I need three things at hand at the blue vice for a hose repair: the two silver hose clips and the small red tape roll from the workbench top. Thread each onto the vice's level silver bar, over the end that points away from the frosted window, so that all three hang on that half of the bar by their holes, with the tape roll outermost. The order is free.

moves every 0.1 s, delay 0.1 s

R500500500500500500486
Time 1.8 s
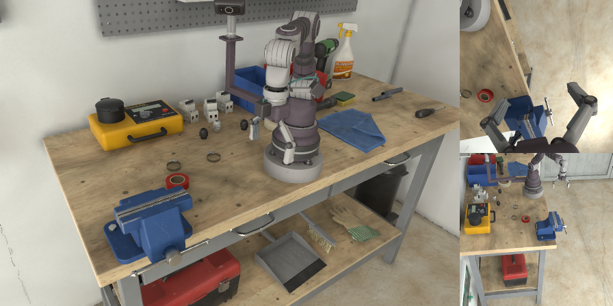C531 R522585395500600500555500416092e539535439

R497504508500501500500
R492510521500503500500
R487518537500506500500
R482524549500508500500
R480527557500509500500
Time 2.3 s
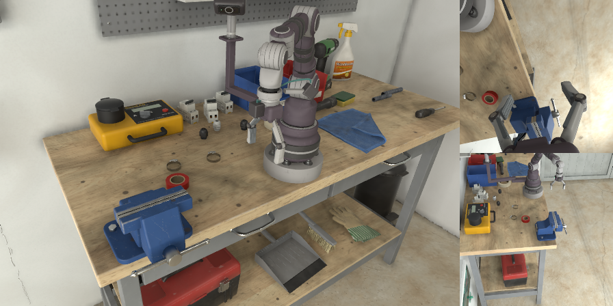C531 R519588402500600499552499414078e540533443

R479529561500510500500
R479530562501510500500
R479530563501510500500
R479530563501510500500
R478529563501510500500
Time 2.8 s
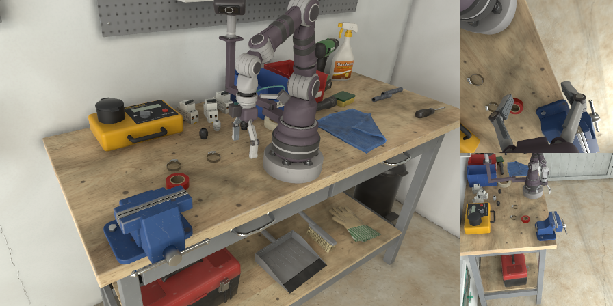C531 R510600426500600499540499408078e541529453

R478529562501510500500
R478530562501510500500
R478530562501510500500
R478530563501510501500
R479528560501510501500
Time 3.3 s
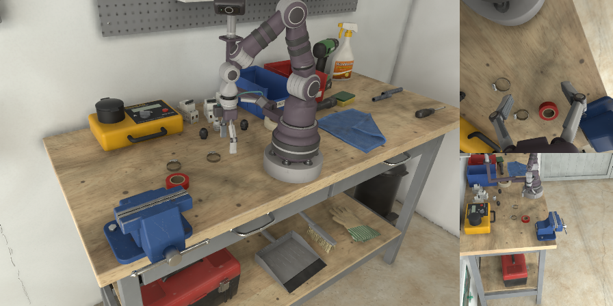C531 R500612450501600499527499404078e535531455

R480526556501509501500
R482523548501507500500
R486519539501506500500
R490513527
R494507516
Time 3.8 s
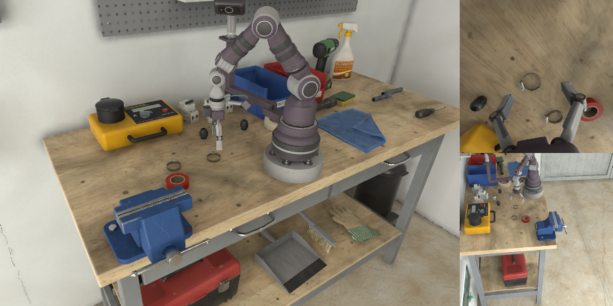C531 R493622469500600499516499401078e521537457

hold
hold
hold
R500500500
R500502500
R498511499
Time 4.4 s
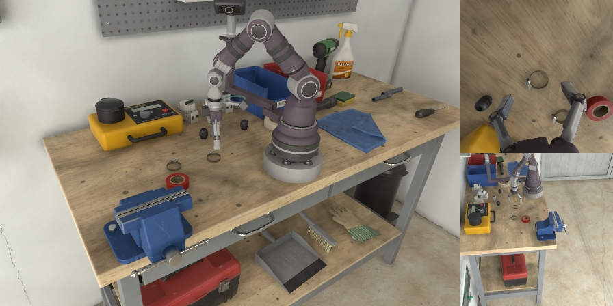C531 R492623472500600500515500401078e519539459

R496520499
R496526500
R497527500
R498524500
R499518500
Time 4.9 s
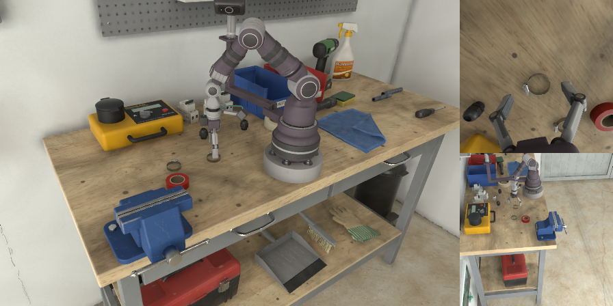C531 R491631472500600500515500401078e514544459

R500511500
hold
R500502500
hold
hold
R500500500500500500460
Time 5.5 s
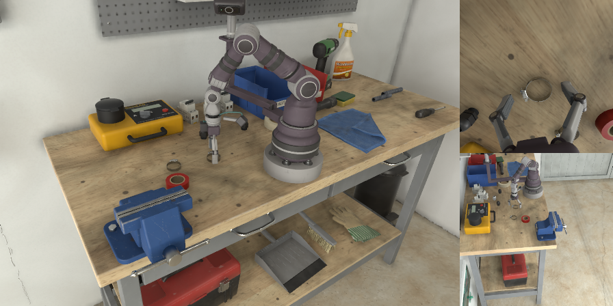C531 R490635472500600500515500401078e511547459

hold
hold
hold
hold
hold
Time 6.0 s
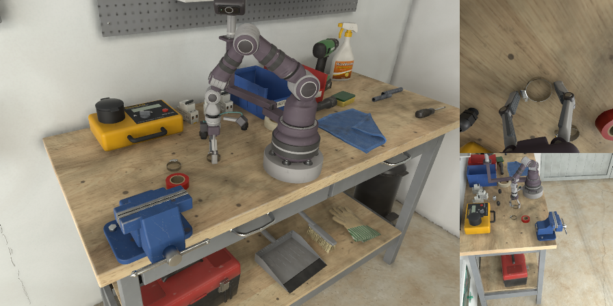C531 R490635472500600500515500401055e511547459

hold
hold
hold
hold
R500487497500501501500
R501475491499501501500
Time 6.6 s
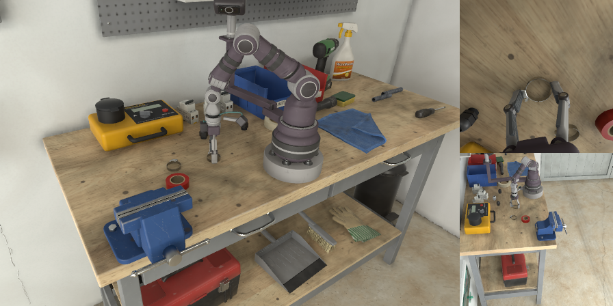C531 R490635472500600500515500401048e511547459

R502465476498502502500
R504463459495503502500
R505465445493505504500
R507470437491507505500
R507477433488509506500
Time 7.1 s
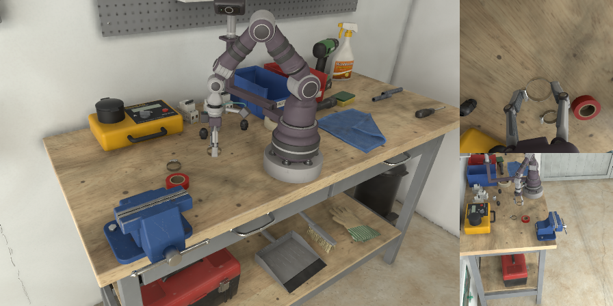C531 R491623462497600496512497401048e521538456

R507484430486510507500
R507490429484512508500
R507494429482513510500
R507496432481513510500
R507498436481513511500
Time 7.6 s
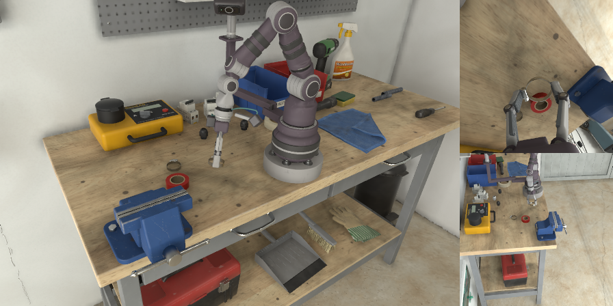C531 R494616435485597480499479402048e530533453

R506498440481514510500
R506499444481514510500
R505498447481514511500
R505499449481514511500
R505500452481514511500
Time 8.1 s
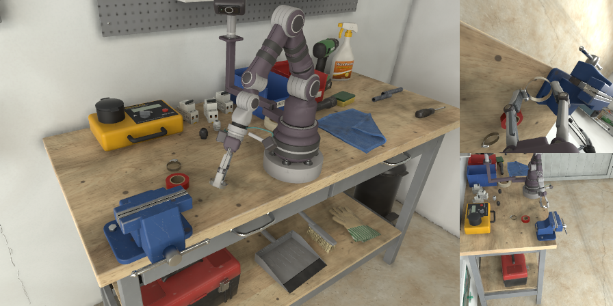C531 R497615411467586461485455412048e532534446

R505502455481514511500
R506505459481513511500
R507509462481513511500
R509514467481513511500e518537455
R510519472481513511500
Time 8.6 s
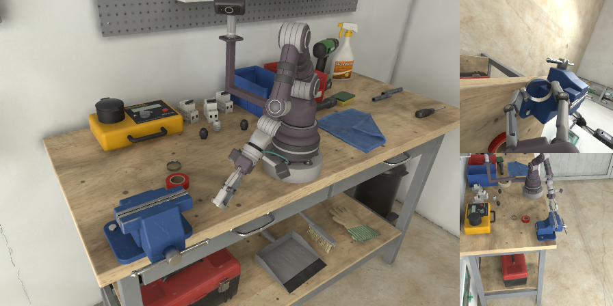C531 R499617394447569450478432430048e535541433

R510523477481513511500
R509524480481512511500
R504520483482511510500
R498515486484510509500
R493508490487509507500
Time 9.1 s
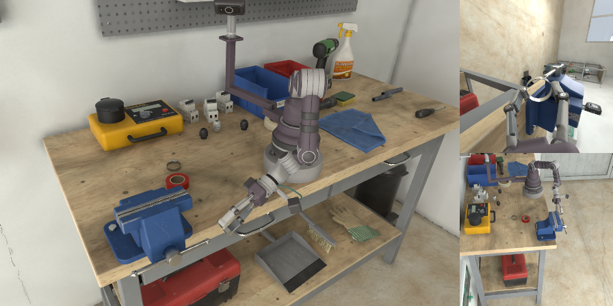C531 R503625384429547447478414454048e544561418

R491503492490507505500
R493501496494505503500
R496500498
R499500499499501501500
hold
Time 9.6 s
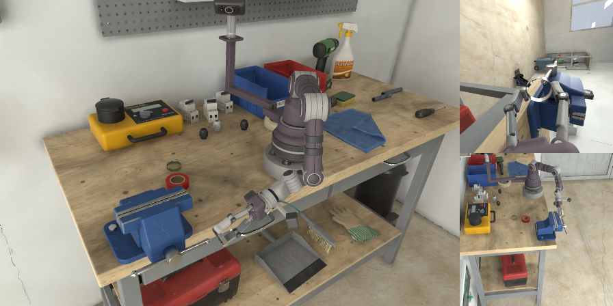C531 R500627381422535448481407468048e546571416

hold
R500500500
R496501497
R488502492
R481502486500499500500
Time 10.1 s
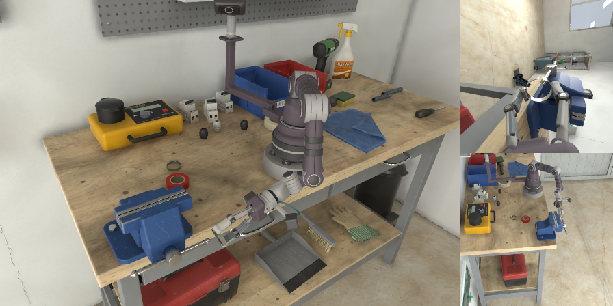C531 R500628381421534448481407468048e546571416

R476503482
R476502481
R478502481
R481503483
R484503486
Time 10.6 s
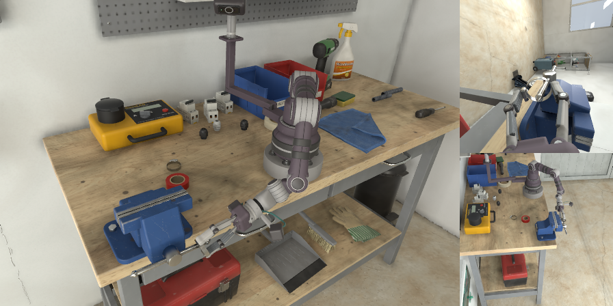C531 R491629374422534448481407468048e541574416

R487503490
R488502492
R491502494
hold
hold
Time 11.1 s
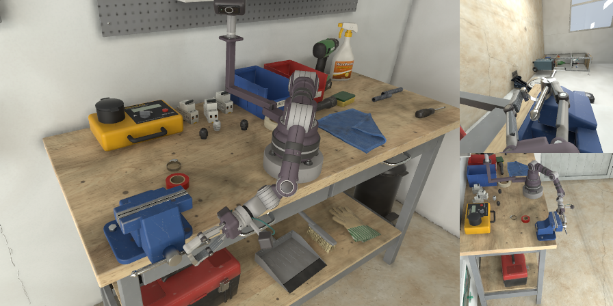C531 R486629370422534448482407468048e539577416

hold
hold
R500500500500500500500
hold
hold
hold
R500500500500500500522
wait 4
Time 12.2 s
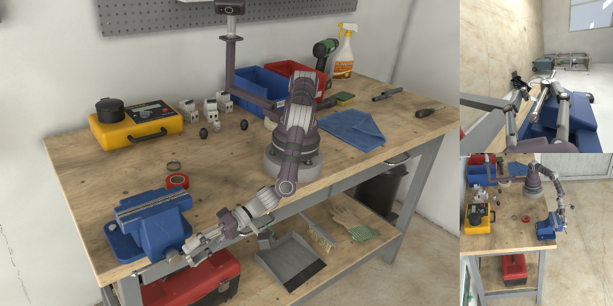C531 R486629369422533448482407468054e538578417

hold
hold
hold
R511500507500500499500
R522500515
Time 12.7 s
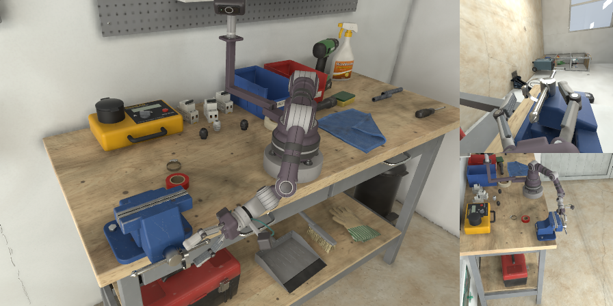C531 R486629369422533448482407468071e538578417

R535497524501500499500
R539493530501501498500
R530481535503503493500
R515470539505505486500
R499464543507506481500
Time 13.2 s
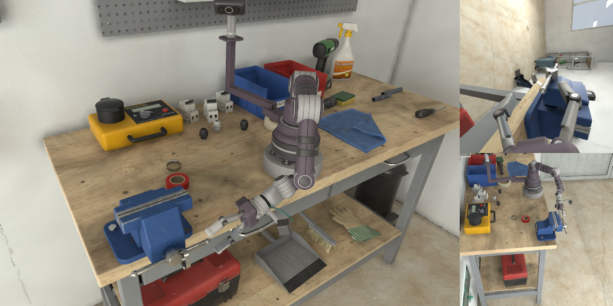C531 R497628379422537449478408467071e543570416

R489465547508507479500
R482472550508508478500
R479481553509508477500
R477490555509508477500
R476497557508507477500
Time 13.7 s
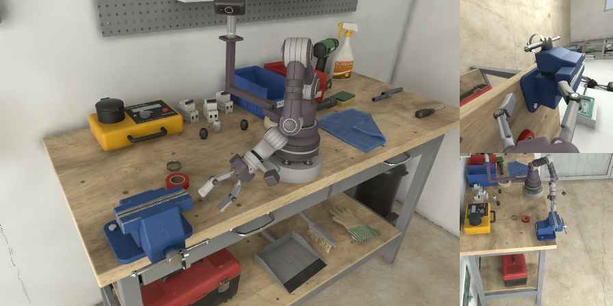C531 R493615397432562461451422461071e534544430

R475500558508507477500
R475502559508507477500
R475502558508507477500
R475503558508507477500
R474504558508507478500
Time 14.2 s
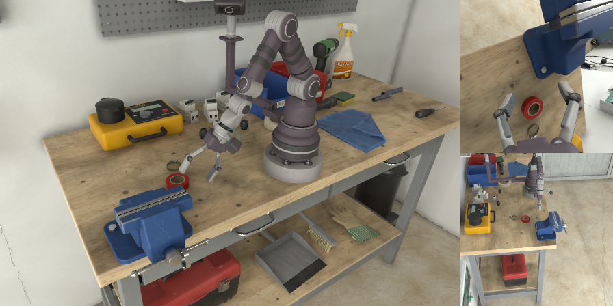C531 R482615419452584476426446459071e528536447

R474506559508507478500
R475508558508507478500
R475510557508507478500
R477512553508507479500
R479513548508506481500
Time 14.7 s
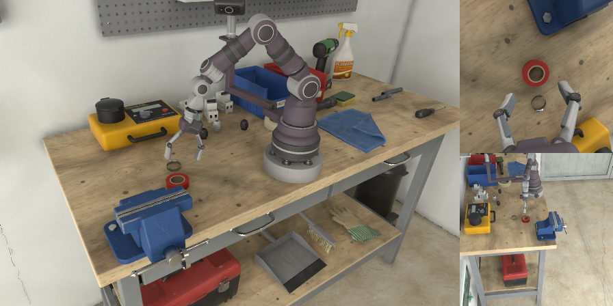C531 R471618442478597490410476463071e517541454

R484512539506505484500
R488510530505504488500
R492507519503503493500
hold
hold
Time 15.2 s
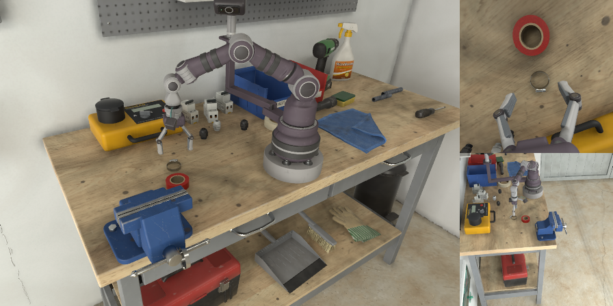C531 R464622458499600499405499468071e507553459

hold
hold
R498509499
R496519498
R496527498
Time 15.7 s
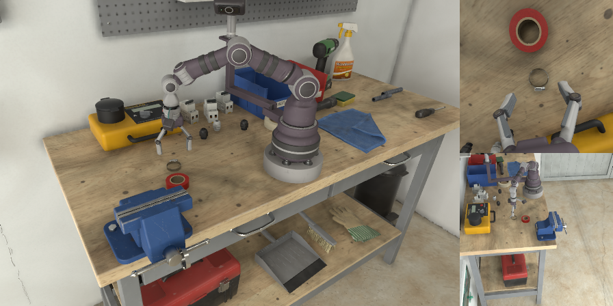C531 R464624458500600500405500469071e506554459

R496528499
R498524500
R499519500
hold
R500506500
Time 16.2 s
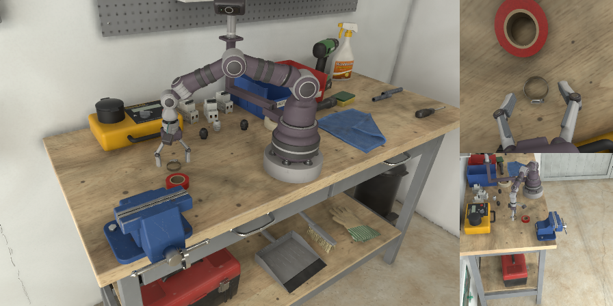C531 R463633458500600500405500469071e504561459

hold
hold
hold
R500500500500500500461
hold
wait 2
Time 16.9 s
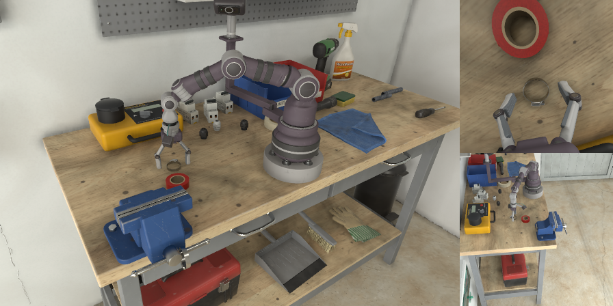C531 R463634458500600500405500469070e503562459

hold
hold
hold
hold
hold
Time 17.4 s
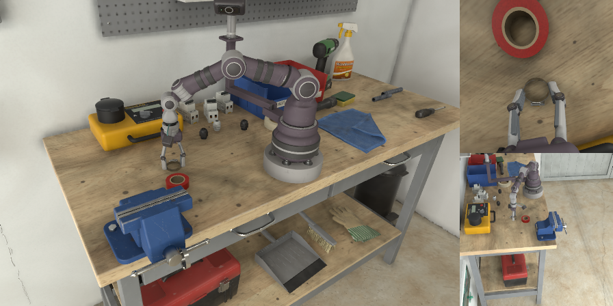C531 R463634458500600500405500469040e503562459

hold
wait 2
R501488497500499501500
R504475493499499503500
R510465480497497509500
R518462468495495514500
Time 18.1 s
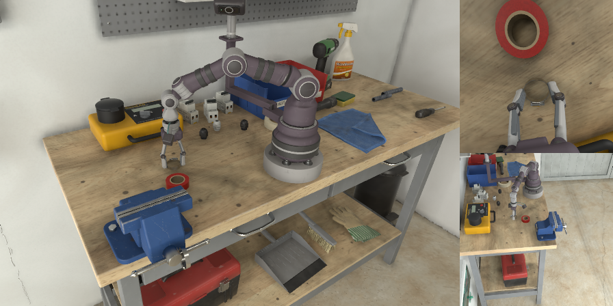C531 R463632457499600500405499468039e504559459

R525465457493494519500
R529470451492493521500e542454482
R531478447491493522500
R532485445491492522500
R532491444491492522500
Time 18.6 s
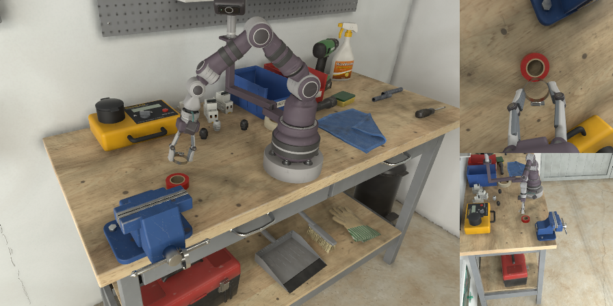C531 R472618441475596490412473462039e518540453

R533495443492492522500
R533497442492492522500
R533497442492493522500
R533497441491492522500
R532498441491492522500
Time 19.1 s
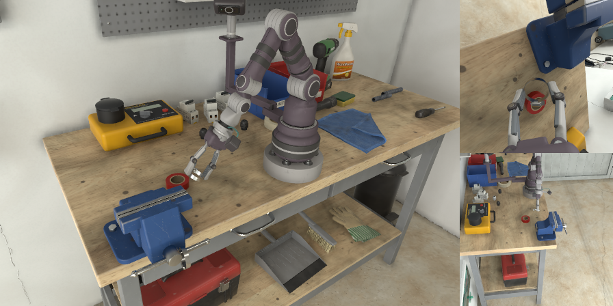C531 R485616419449582476428443459039e529536445

R532500441491492523500
R531504442491492523500
R529513446491492523500
R526522450491492523500
R520527458491492521500
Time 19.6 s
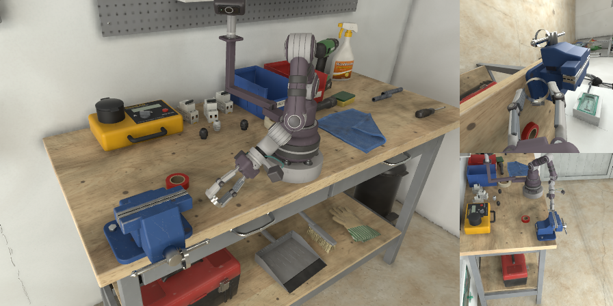C531 R498617396430560461453421461039e538546427

R512527465492493519500
R500521474494495515500
R492513481496496511500
R490505489498498507500
hold
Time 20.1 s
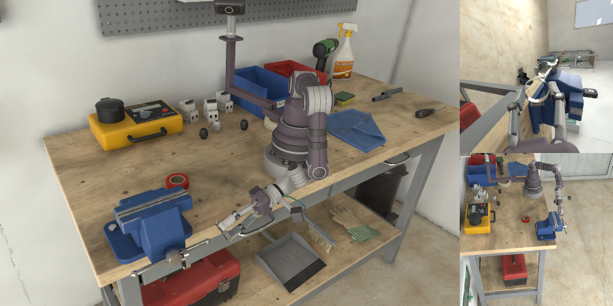C531 R503626382422537449478408467039e547568416

hold
hold
hold
R492501496
R485502492
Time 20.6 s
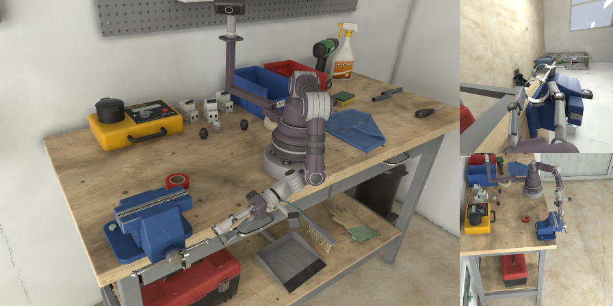C531 R501627381422534448481407468039e546570416

R480502488
R479503487
R479504487
R479504487
R482504489
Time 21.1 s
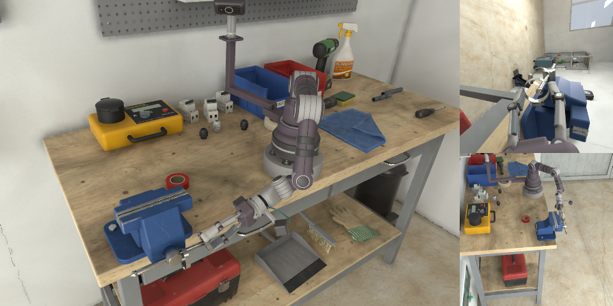C531 R493628376421534449481407468039e543572416

R486504491
R492503495
hold
hold
hold
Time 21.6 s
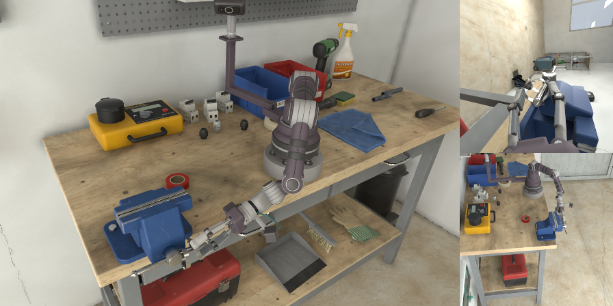C531 R489629373422534448481407468039e540574416

R500501500500500500540
R500501500500500500540
R500501500500500500540
R500500500500500500540
R500499500500500500539
hold
R500500500
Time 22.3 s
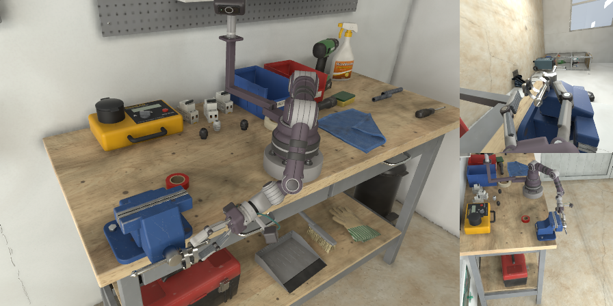C531 R489629373422534448481407468061e540575416

hold
hold
hold
hold
hold
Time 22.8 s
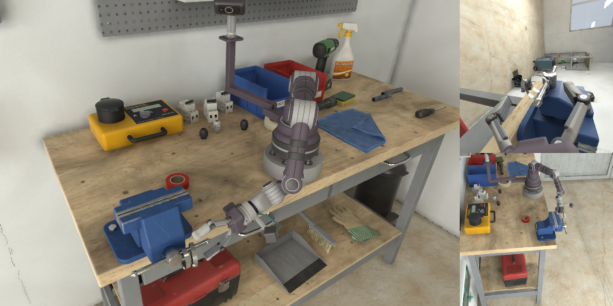C531 R489629373422534448481407468084e540575416

R511499507
R522497515
R530490526502499496500
R528482533505498492500
R516474537509497486500e497439516
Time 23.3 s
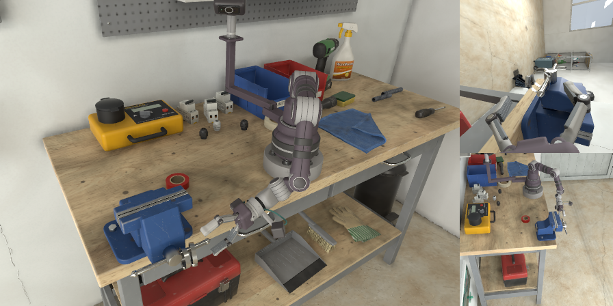C531 R494628377422535448480408467084e542572416

R502470537512497482500
R491470538513496479500
R486474538513496478500
R484481540513495478500
R482487540513495478500
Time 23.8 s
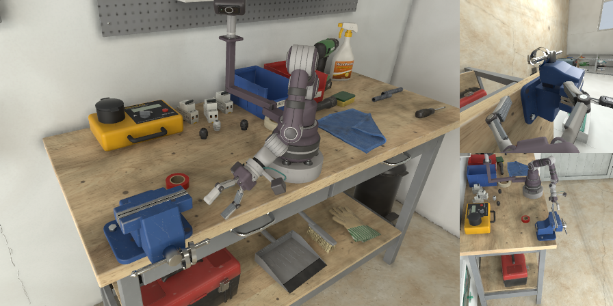C531 R495618391435559452462420453084e537546427

R479494541513494478500
R477498542513494478500
R476501543513494478500
R476503544513494478500
R476504544513494478500
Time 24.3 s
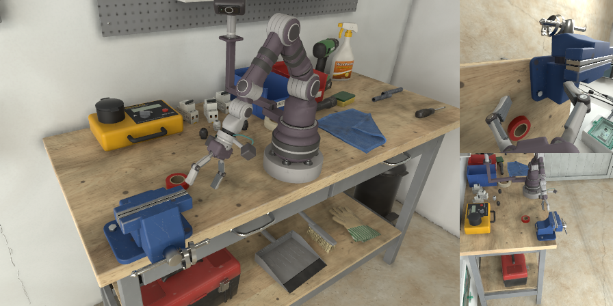C531 R486615408459583462446445437084e528537443

R476505545513494478500
R476508544514495478500
R477511544514495478500
R478514540513495479500
R481515536512496481500
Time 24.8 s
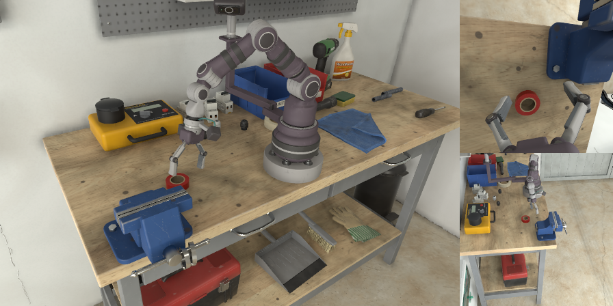C531 R476617425489597477439476425084e517543448

R484513530510496485500
R488511523508497489500
R492507515505498493500
hold
hold
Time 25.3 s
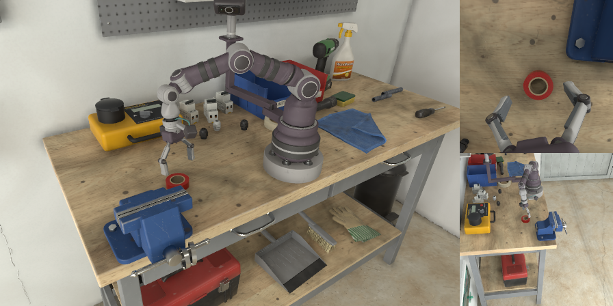C531 R470622437510599491441499420084e506557453

hold
hold
hold
R498510499
R497520498
R497527498
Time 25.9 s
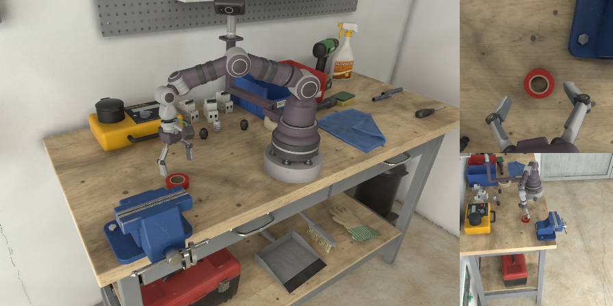C531 R469624437511599492441500420084e505559453

R497528499
R498524500
R499519500
R500512500
R500506500
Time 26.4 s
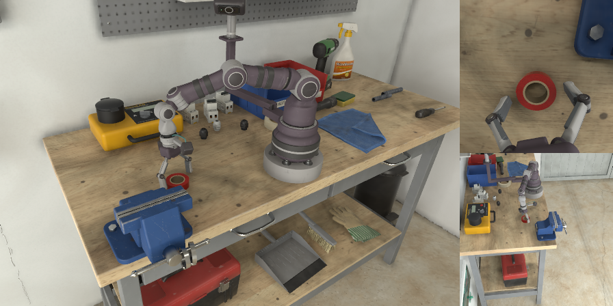C531 R468634437511599492441500420084e503566452

hold
hold
hold
R500500500500501500467
hold
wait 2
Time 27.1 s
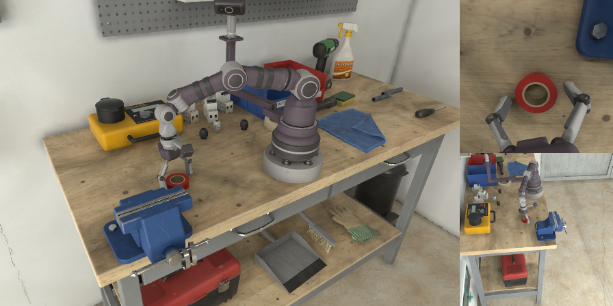C531 R468635437511599492440500420082e503567452

hold
hold
hold
hold
hold
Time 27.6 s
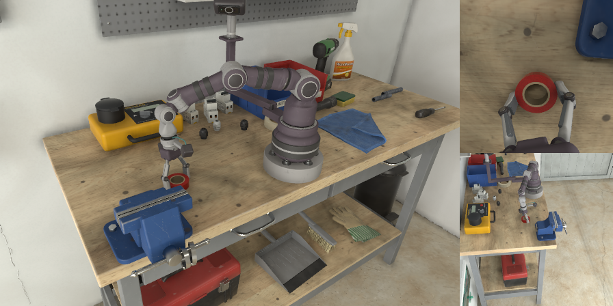C531 R468635437511599492440500420060e503567452

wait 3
R501487498500499502500
R503474494499498505500
R508464486497496511500
R514463479495494516500
R519466473493493520500
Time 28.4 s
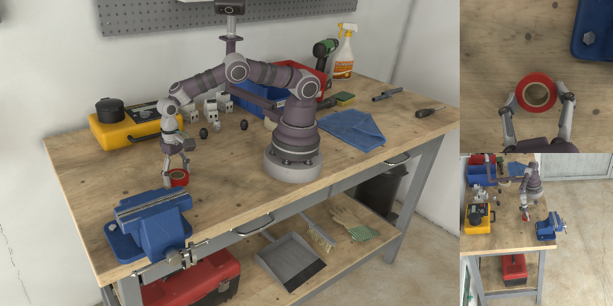C531 R469629435506599491442496419060e506560451

R521470471492493522500
R524477468492493522500
R525483466492493523500
R526489464493492523500
R527494463493492523500
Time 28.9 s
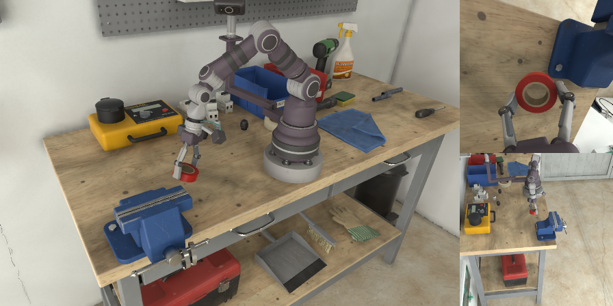C531 R477617423479596480454472416060e521541445

R528496462493492523500e529491485
R528497461492492523500
R528497460492492523500
R527498460492492523500
R527500461492492523500
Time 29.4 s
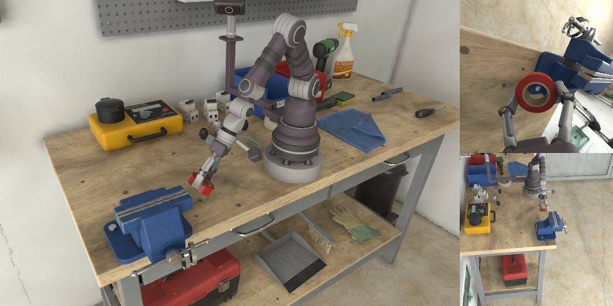C531 R488615408453582467475452416060e533537439

R526502461492492523500
R524508462492491524500
R521514464492491524500
R519522466492491524500
R516526468492491523500
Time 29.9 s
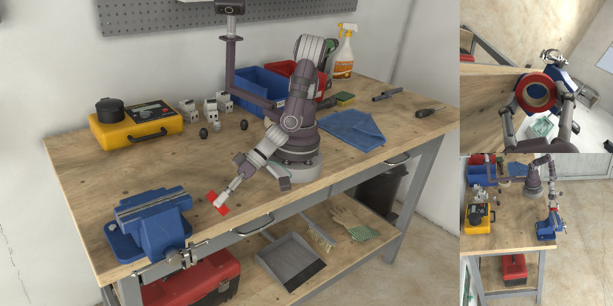C531 R498618393434559453502439421060e543546426

R510525472493492521500e518566474
R503521477493493519500e510559485
R495514483494495516500
R491507487496496512500
R491503492498498508500
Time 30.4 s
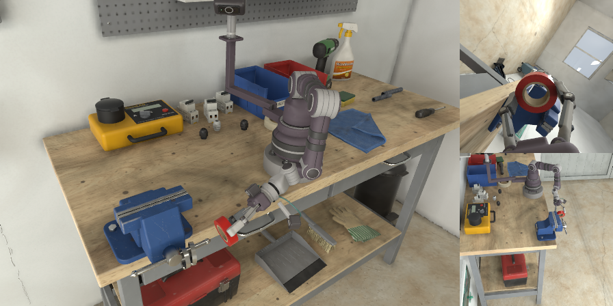C531 R502627382427534441528435429060e550570416

R494500496499499504500
hold
R499500500
hold
hold
R493500496
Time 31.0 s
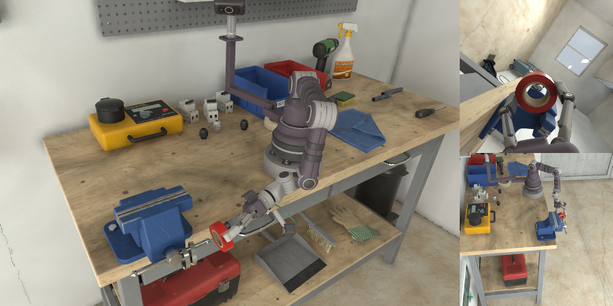C531 R500627380426527439534436431060e550575415

R485501491
R479503487
R478504486
R481505488
R485505491
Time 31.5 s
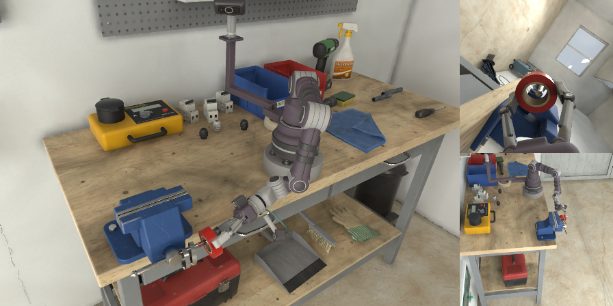C531 R494628376426527439533436431060e547576415

R491504494
hold
hold
hold
hold
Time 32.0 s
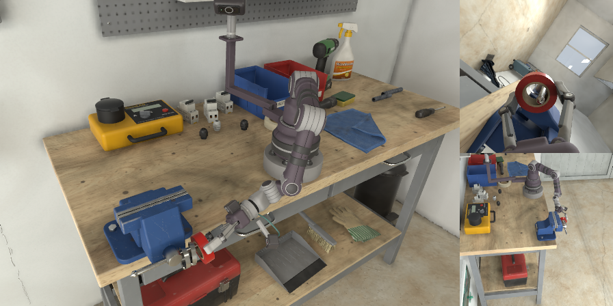C531 R491630374426527439534436431060e544578416

R500500500500500500524
hold
hold
hold
hold
hold
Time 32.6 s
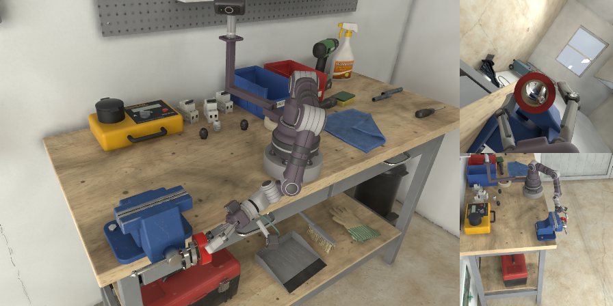C531 R491630374426527439534436431072e544578416

hold
hold
R505499503
R513498508
R523495514
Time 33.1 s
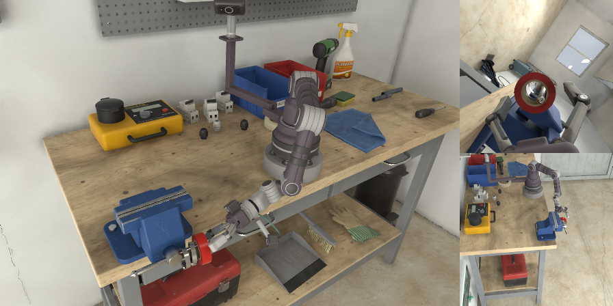C531 R491630375426527439534436431084e544578416

R530491520
R533484521
R530478519
R525475515
R518476511
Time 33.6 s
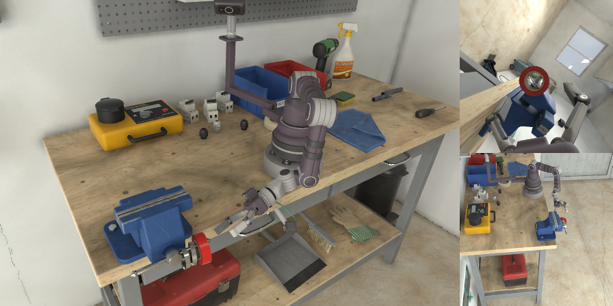C531 R502625382426528439533436431084e550573415

R513481508
hold
hold
hold
hold
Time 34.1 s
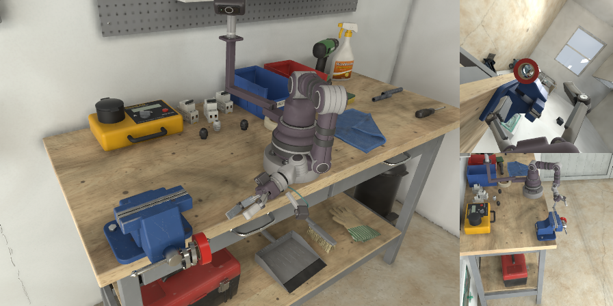C531 R507619385426528439533436431084e553566416

hold
hold
hold
hold
hold
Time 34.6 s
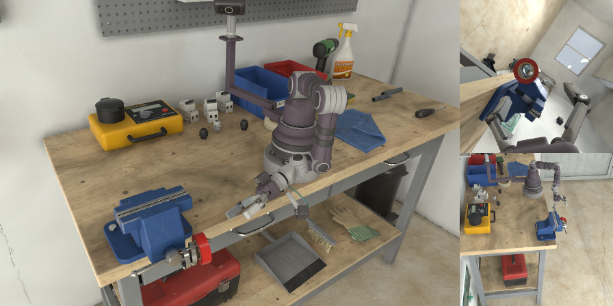C531 R507619385426527439533436431084e553566416

hold
hold
hold
hold
hold
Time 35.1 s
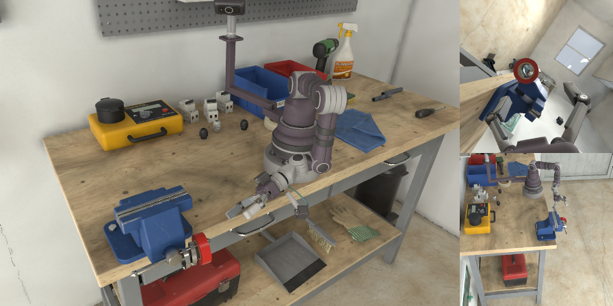C531 R507619385426527439533436431084e553566416

done
